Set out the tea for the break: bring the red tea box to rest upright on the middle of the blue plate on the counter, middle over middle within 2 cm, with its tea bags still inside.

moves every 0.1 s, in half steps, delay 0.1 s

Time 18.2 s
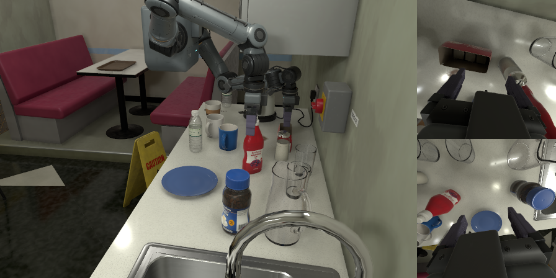C525 R536610502500600500480500402094e470506495 L590642597500600500480500402094e526611655

hold
L503502514500486500500
L507506533500466500500
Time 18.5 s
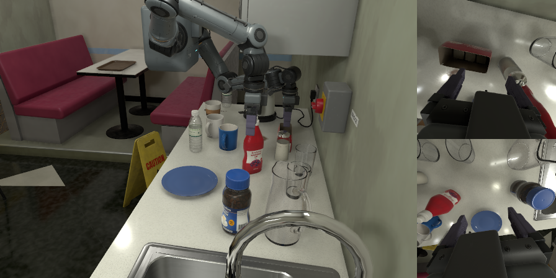C525 R536610502500600500480500402094e470506495 L590642598500600500485500401094e526612656

L508510543501450503500
L508512540501442503500
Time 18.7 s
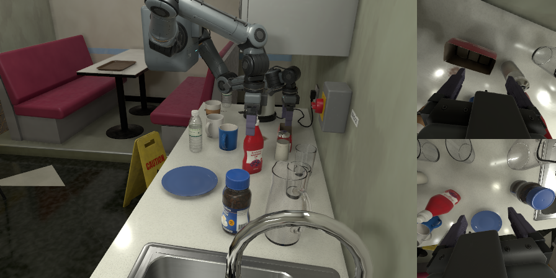C525 R536610503500600500480500402094e470506495 L591643601500600500498500400094e526612658

L507512533500438500500
L506514528500438500500
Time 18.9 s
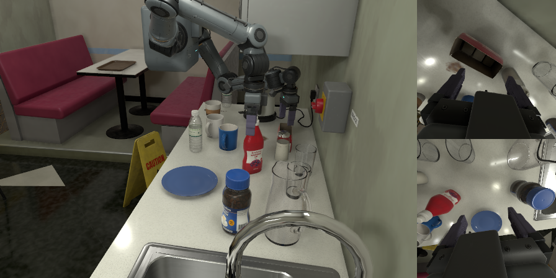C525 R536610502500600500480500402094e470506495 L592644606499600500528500404094e526614662

L506514520499438502500
L506512516499438502500
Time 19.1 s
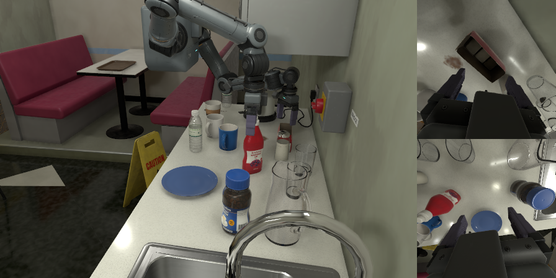C525 R536610503500600500480500402094e470506495 L593646609499600499550500413094e527614664

L505512515500438500500
L502512511500438500500
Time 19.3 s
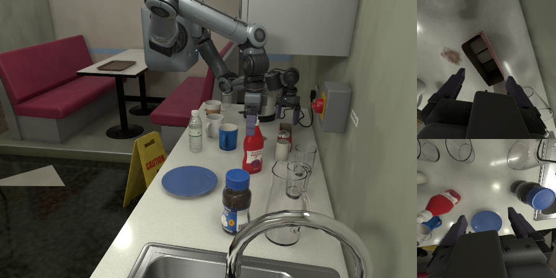C525 R536610503500600500480500402094e470506495 L593647610499600499565500424094e527614664

L502514508500438500500
L501512506500442500500
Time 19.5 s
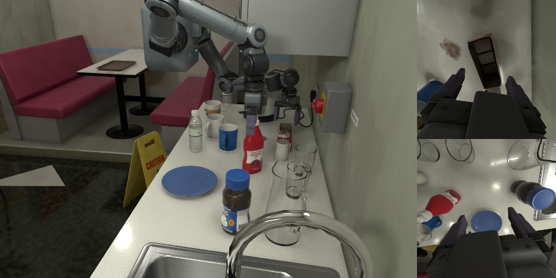C525 R536610503500600500480500402094e470506495 L594649611499600498585500447094e528614666

L502510504499448502500
L502508501499458502500
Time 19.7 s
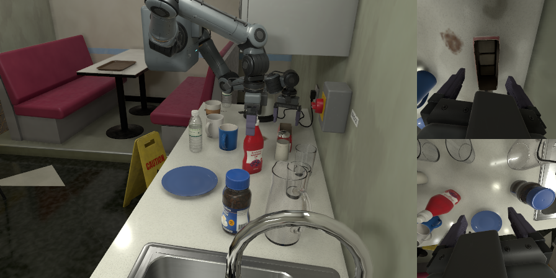C525 R536610503500600500480500402094e470506495 L594650612500600498592500461094e528614666

L500506500500474500500
hold
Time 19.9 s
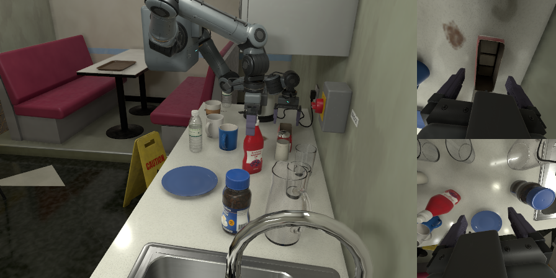C525 R536610502500600500480500402094e470506495 L594651612499600498597500477094e529614666

hold
L500504500500500500500
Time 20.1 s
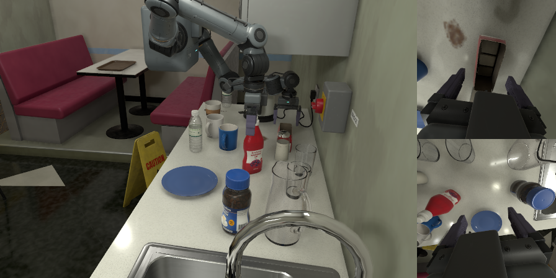C525 R536610503500600500480500402094e470506495 L594651612500600498597500477094e529614666

L502526501
L502550501
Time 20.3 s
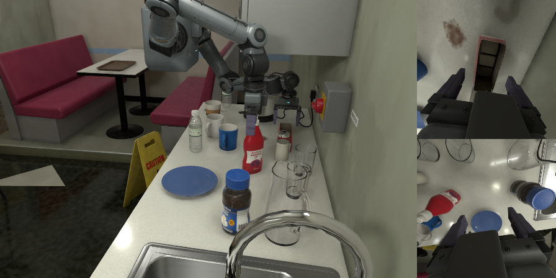C525 R536610503500600500480500402094e470506495 L594653612500600498597500478094e528614666

L500566500
L500570500
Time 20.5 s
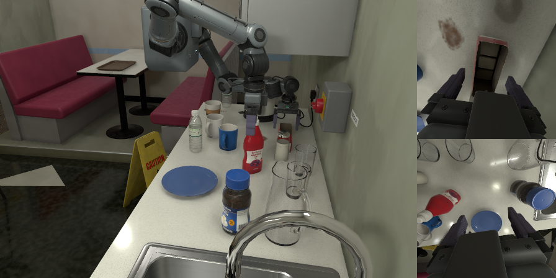C525 R536610503500600500480500402094e470506495 L594661612499600498597500477094e525615663

L498562499
L500552500
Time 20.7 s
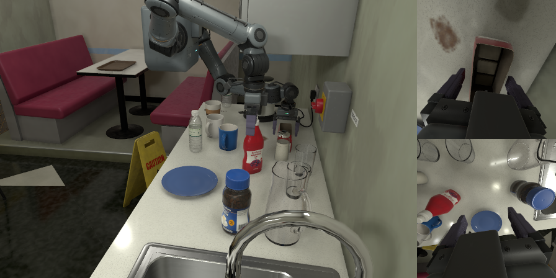C525 R536610503500600500480500402094e470506495 L594668612499600498597500477094e523616661

L502528501
L500508500e493508507
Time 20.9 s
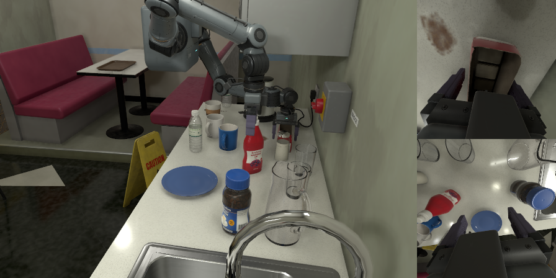C525 R536610502500600500480500402094e470506495 L594672612499600498597500477094e522616660

Le491510514
L499500502500500500497
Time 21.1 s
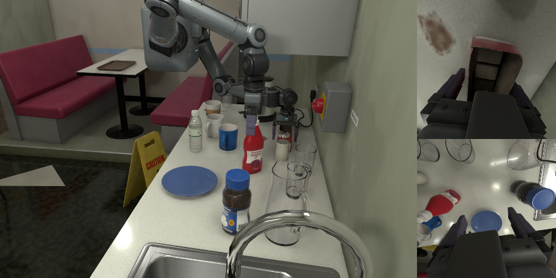C525 R536610503500600500480500402094e470506495 L594672612499600498597500477094e521617661

L500506500
L500516500e493506503
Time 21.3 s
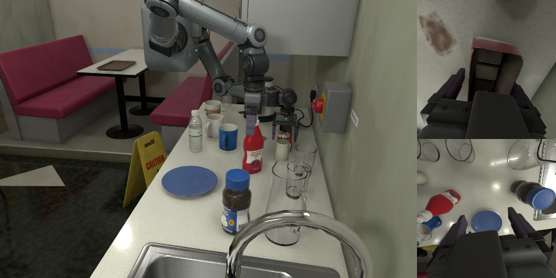C525 R536610502500600500480500402094e470506495 L594672612499600498597500477094e520617661

L500516500500500500496e493506503
L500508500
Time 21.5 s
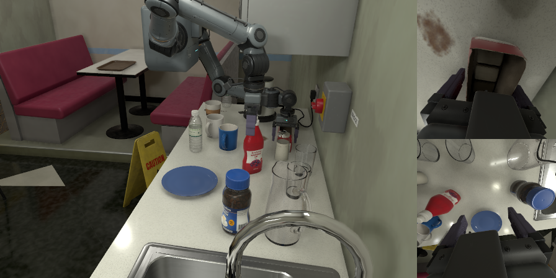C525 R536610502500600500480500402094e470506495 L594674612499600498597500477090e520618662

L501502498500500500497
L500500500
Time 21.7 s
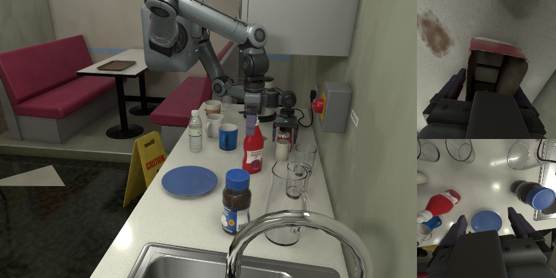C525 R536610502500600500480500402094e470506495 L594675612499600498597500477087e520618662

L499500502500500500497
L500500500
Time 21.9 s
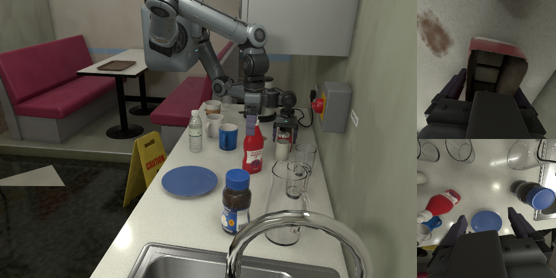C525 R536610503500600500480500402094e470506495 L594675612499600498597500477084e520618662

L500500500500500500497
hold
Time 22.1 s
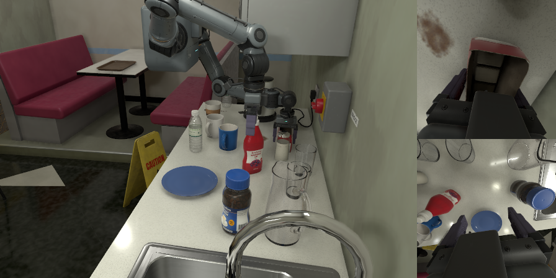C525 R536610503500600500480500402094e470506495 L594675612499600498597500477081e520618662

L500500500500500500497
L500500500
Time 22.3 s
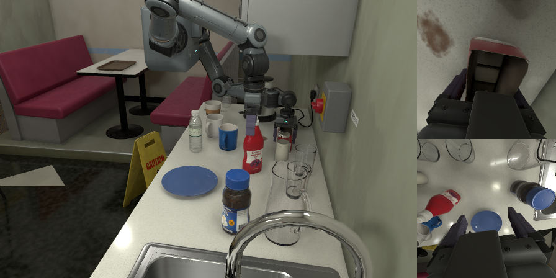C525 R536610503500600500480500402094e470506495 L594674612499600498597500477078e520618662

L500500500500500500497
hold
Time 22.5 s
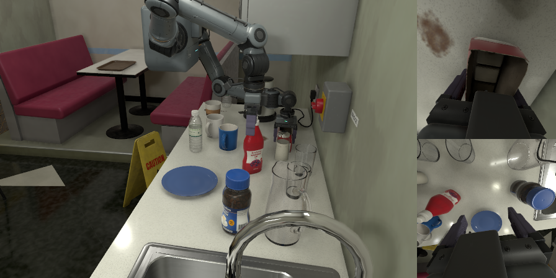C525 R536610503500600500480500402094e470506495 L594674612499600498597500477076e520618662

hold
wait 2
L500476500500502500500
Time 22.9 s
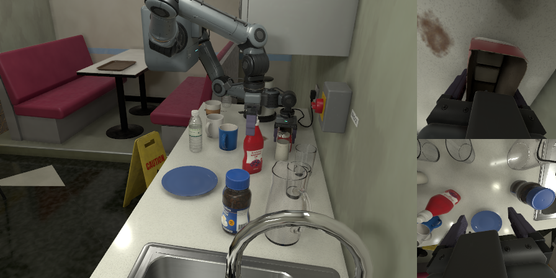C525 R536610503500600500480500402094e470506495 L594674612499600498597500477076e520618662

L502452501500506500500
L507432507501512498500
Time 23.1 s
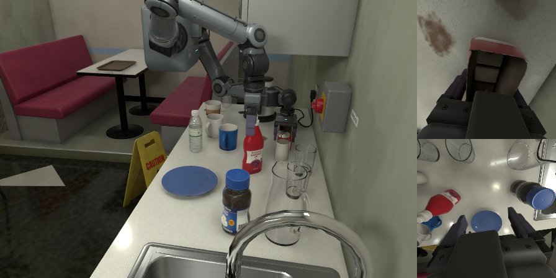C525 R536610503500600500480500402094e470506495 L594669612500600498597500475076e520618663

L510420514500518496500
L516418520500522496500
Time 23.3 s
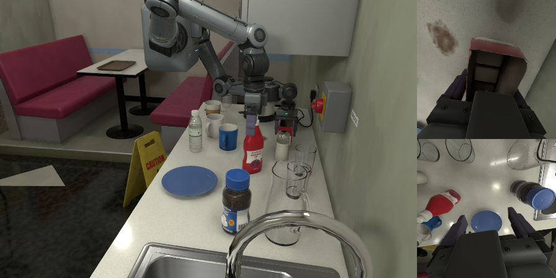C525 R536610502500600500480500402094e470506495 L595663613501600498596499471076e521618664

L522424526502526494500
L526432531500530493500
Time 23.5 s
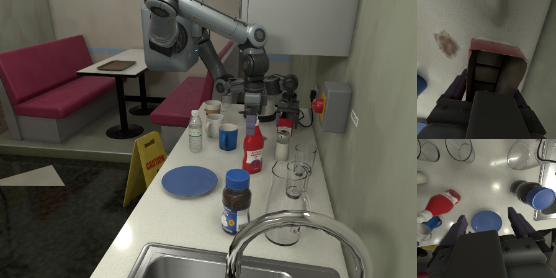C525 R536610502500600500480500402094e470506495 L598652616504600498591496459076e525617668

L525444532500530493500
L526452531499528490500
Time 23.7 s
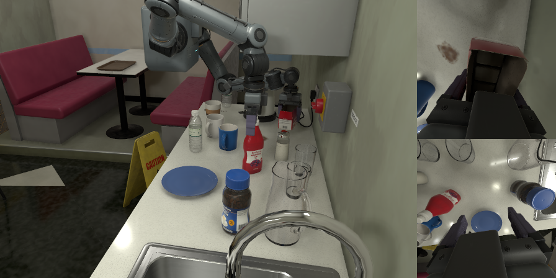C525 R536610503500600500480500402094e470506495 L600645620506600497586493449076e526617670

L526458531498526492500
L521466527499524494500
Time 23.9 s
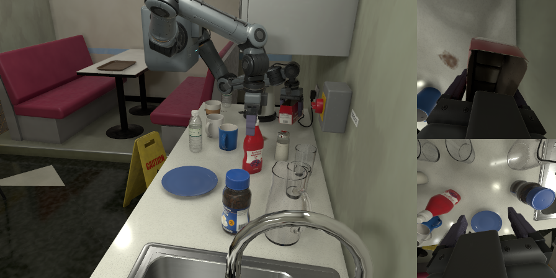C525 R536610503500600500480500402094e470506495 L603641623509600496581490442076e526617670

L518474521499518494500
L510486511500510496500
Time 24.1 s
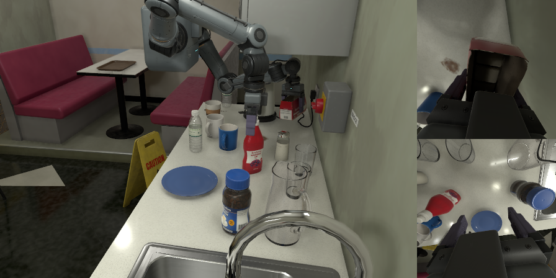C525 R536610503500600500480500402094e470506495 L605638625511599495575488435076e527617671

hold
L500500500500500500500
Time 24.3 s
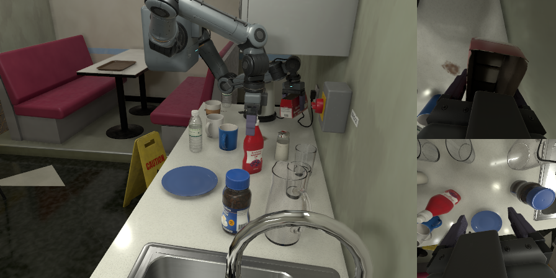C525 R536610503500600500480500402094e470506495 L606637626512599495573488433076e527617672

hold
hold
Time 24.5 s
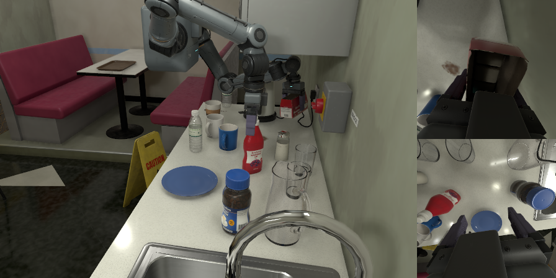C525 R536610503500600500480500402094e470506495 L606637626512599495573488433076e527617672

hold
B497497500
B492493500
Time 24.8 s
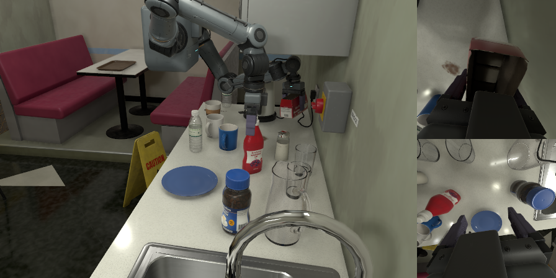C525 R536610502500600500480500402094e469506495 L605636626512599495573488433076e527617671

B487488500
B482483500
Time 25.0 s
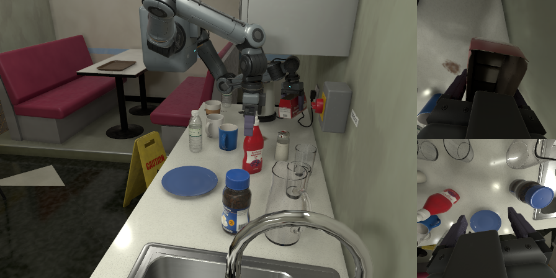C525 R533610500500600500480500402094e466506493 L602637624512599495573488433076e524617669

B477478500
B472474500
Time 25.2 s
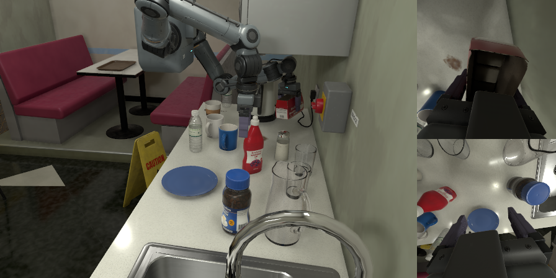C525 R527610497500600500480500402094e460506490 L596636621512599495573488433076e518617666

B468470500
B464466500
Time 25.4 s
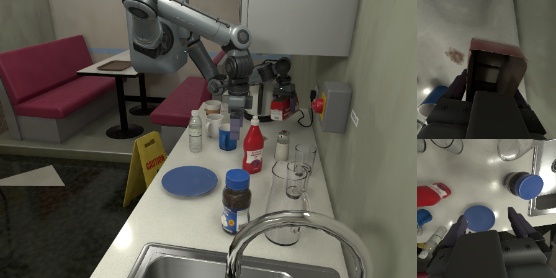C525 R519610492500600500480500402094e452506484 L588637616512599495573488433076e510617661

B461462500
B457459500
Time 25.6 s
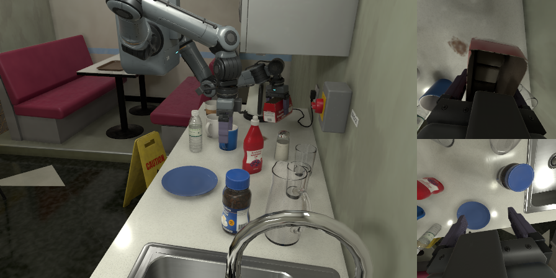C525 R508610485500600500480500402094e442506478 L578637609512599495573488433076e499617654

B455457500
B453456501
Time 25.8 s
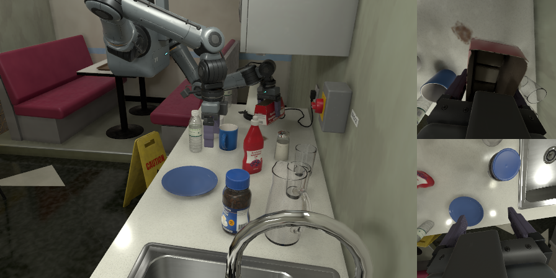C525 R496610478500600500480500402094e430506470 L566637601512599495573488433076e488617647

B451454501
B450453500
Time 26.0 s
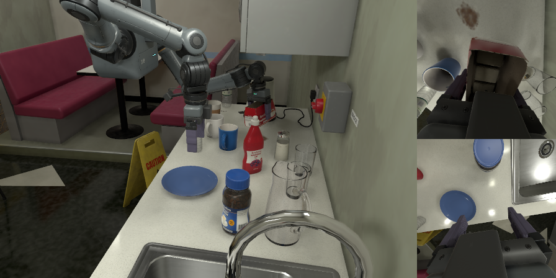C525 R487610472500600500480500402094e424506466 L556637596512599495574488433076e481617643

B449452500
B449452500
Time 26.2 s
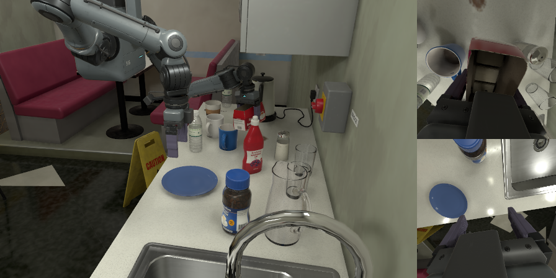C525 R470610461500600500480500402094e404506454 L540637585512599495574488433076e461617630

L500500500 B450453500
B451454500
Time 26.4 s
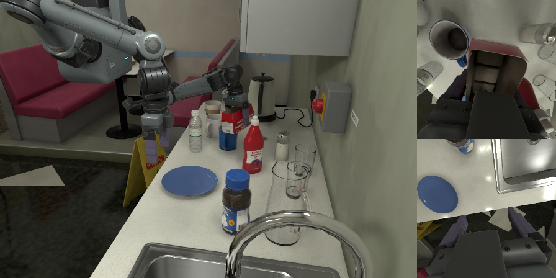C525 R457610453500600500480500402094e391506446 L526637577512599495574488433076e448617622

B453456500
B455457500
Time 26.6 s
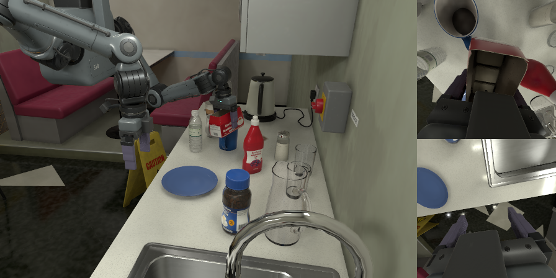C525 R445610445500600500480500402094e378506438 L514637569512599495574488433076e436617614

B458460500
B461463500
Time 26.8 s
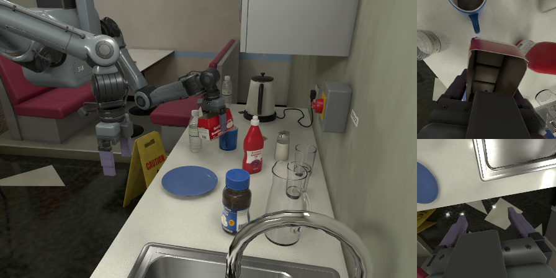C525 R436610440500600500480500402094e373506434 L505637563512599495574488433076e430617610

B465467500
B469471500
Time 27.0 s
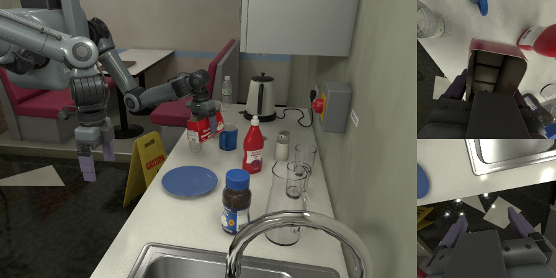C525 R424610432500600500480500402094e358506425 L493637556512599495574488433076e415617601

B473474500
B477478501
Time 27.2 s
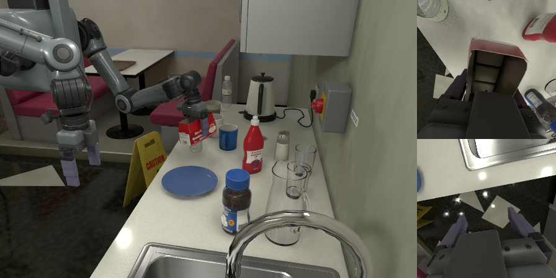C525 R418610428500600500480500402094e354506422 L488637552512599495574488433076e411617599

B482483501
B488489500
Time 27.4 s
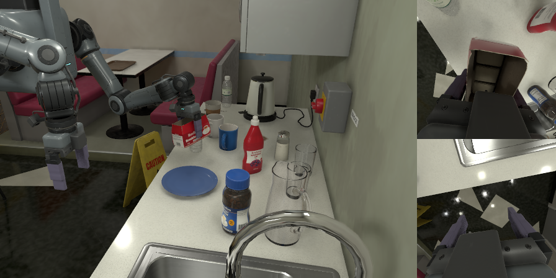C525 R412610424500600500481500402094e346506417 L481637548512599495574488434076e403617593

B493494499
hold
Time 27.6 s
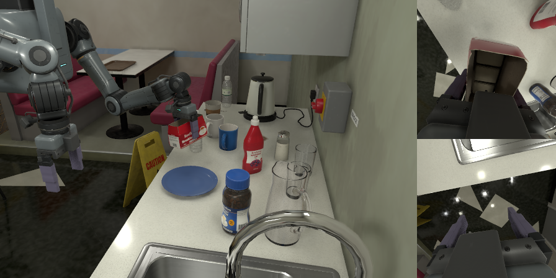C525 R410610423500600500481500402094e344506416 L479637547512599495574488434076e401617593

hold
hold
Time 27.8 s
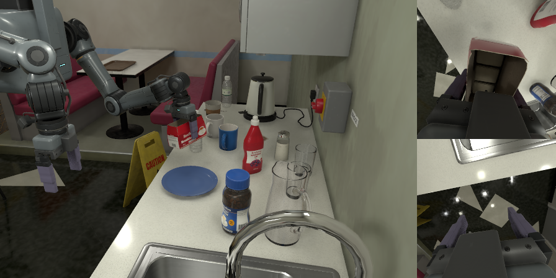C525 R410610423500600500480500402094e343506416 L479637547512599495574488433076e401617592

hold
hold
L503516473502500504500
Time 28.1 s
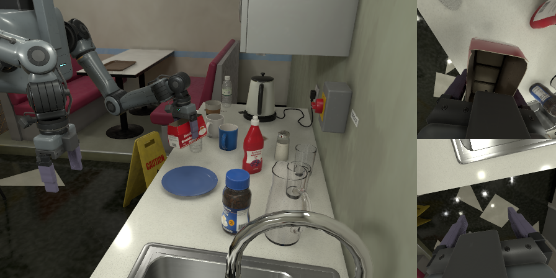C525 R410610423500600500480500402094e343506416 L479637547512599495574488433076e401617592

L504536446502500508500
L506546428502500511500
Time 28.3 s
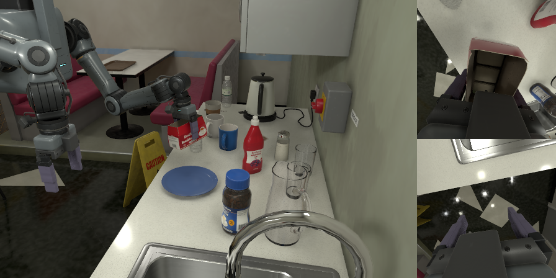C525 R410610423500600500480500402094e343506416 L480639543510599496574490433076e402615588

L504552427504500512500
L504562434502500511500
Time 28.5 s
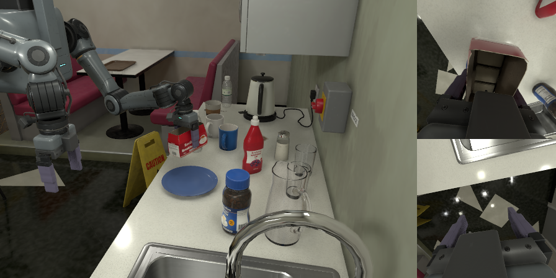C525 R410610423500600500480500402094e343506416 L480644537506600496574493433076e403613585

L504572446502500508500
L502574463501500506500
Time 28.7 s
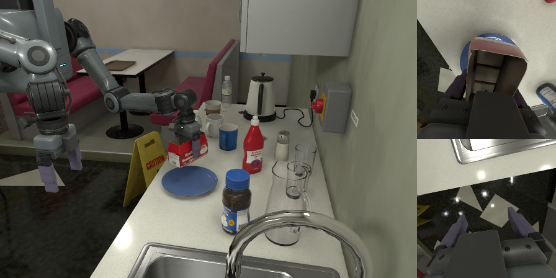C525 R410610423500600500480500402094e344506416 L480652528500600498575498433076e406607577

L501570479
L501560491
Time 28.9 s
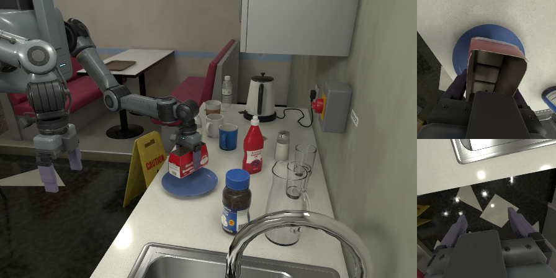C525 R410610423500600500480500402094e343506416 L481659525499600499575500433076e406606575

L500550496
L503536499
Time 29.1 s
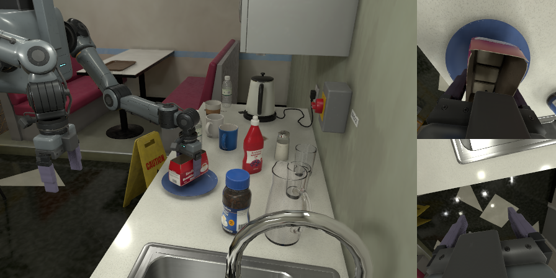C525 R410610423500600500480500402094e343506416 L481666524498600499574500433076e406605573

L502524501500500500500
hold
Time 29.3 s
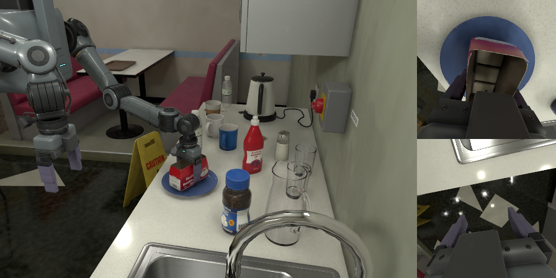C525 R410610423500600500480500402094e343506416 L481670524499600498575500433076e406604573

L500502500
hold
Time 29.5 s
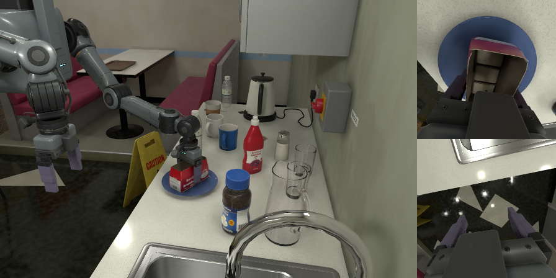C525 R410610423500600500480500402094e343506416 L481671524499600498575500433076e407604573

hold
L499502502500500500517
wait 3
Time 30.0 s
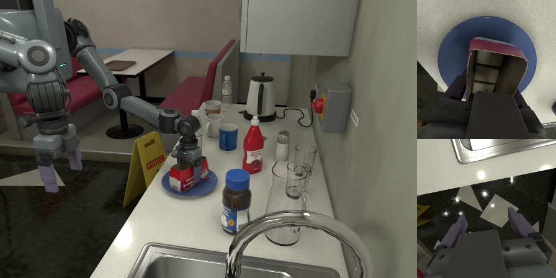C525 R410610423500600500480500402094e343506416 L481671524499600498575500433076e406604573

hold
hold
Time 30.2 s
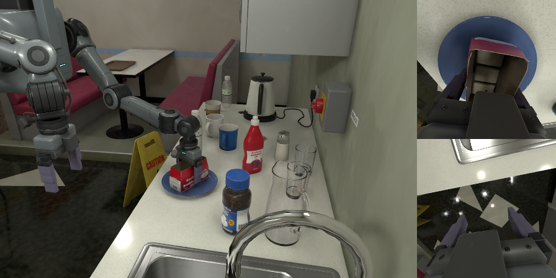C525 R410610423500600500480500402094e343506416 L481672524498600498575500433091e406604573

L501488498
L501468498
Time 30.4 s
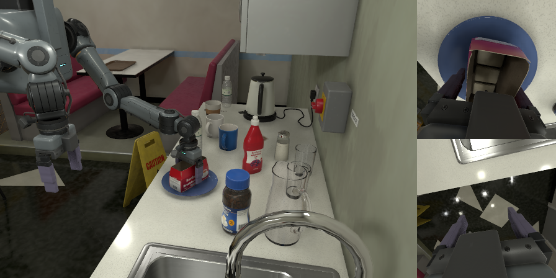C525 R410610423500600500480500402094e343506416 L481672524498600498575500433093e406604573

L500448500
L500432500
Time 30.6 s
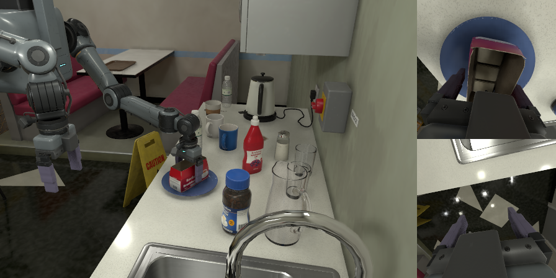C525 R410610423500600500480500402094e343506416 L481667524499600498575500433093e406605573

L500428500
L500430500
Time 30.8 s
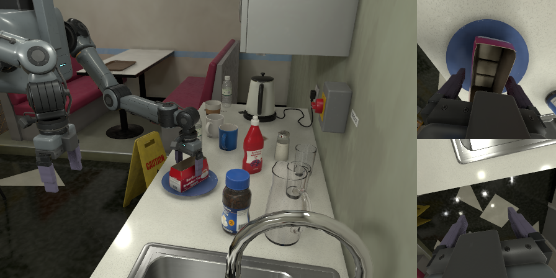C525 R410610423500600500480500402094e343506416 L481659524499600498575500433093e406605574

L500438500
L500450500
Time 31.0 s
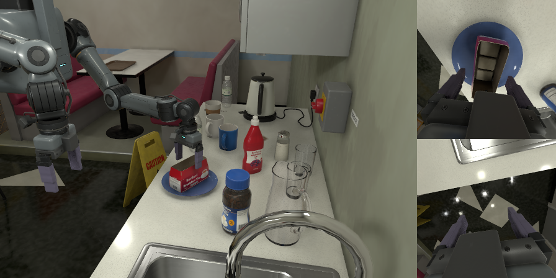C525 R410610423500600500480500402094e343506416 L481651524499600498575500433093e407604574

L500466500
hold
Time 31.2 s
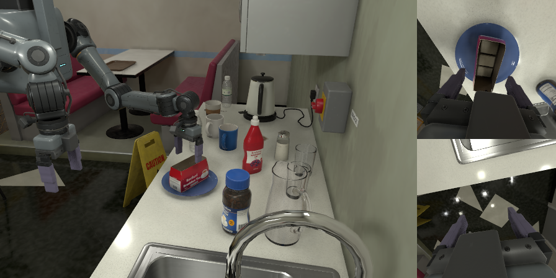C525 R410610423500600500480500402094e343506416 L481646524499600498575500433093e408604575

hold
hold
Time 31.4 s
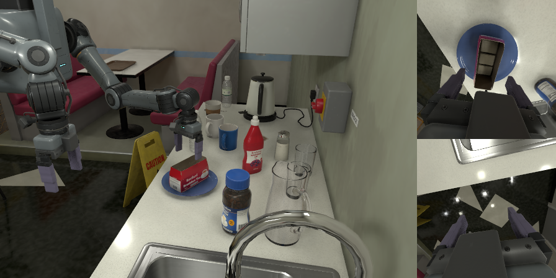C525 R410610423500600500480500402094e343506416 L481645524499600498575500433093e408604575

hold
hold
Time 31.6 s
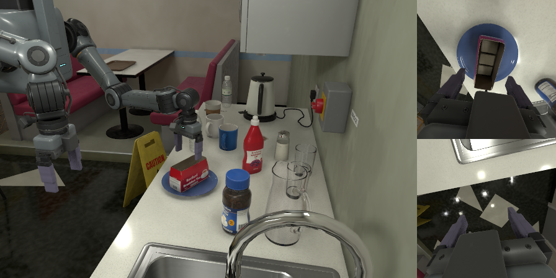C525 R410610423500600500480500402094e343506416 L481645524499600498575500433093e408604575

hold
hold
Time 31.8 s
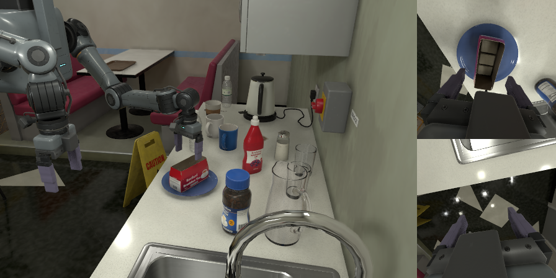C525 R410610423500600500480500402094e343506416 L481645524499600498575500433093e408604575

hold
hold
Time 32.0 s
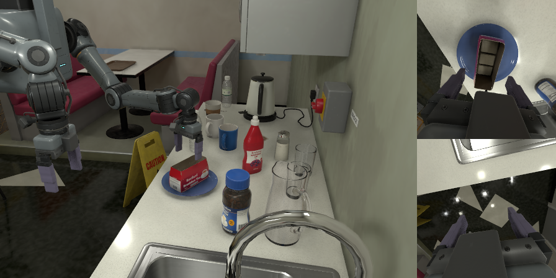C525 R410610423500600500480500402094e343506416 L481645524499600498575500433093e408604575

hold
hold
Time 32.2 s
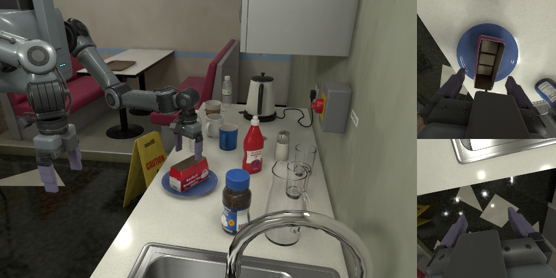C525 R410610423500600500480500402094e343506416 L481645524499600498575500433093e408604575

done
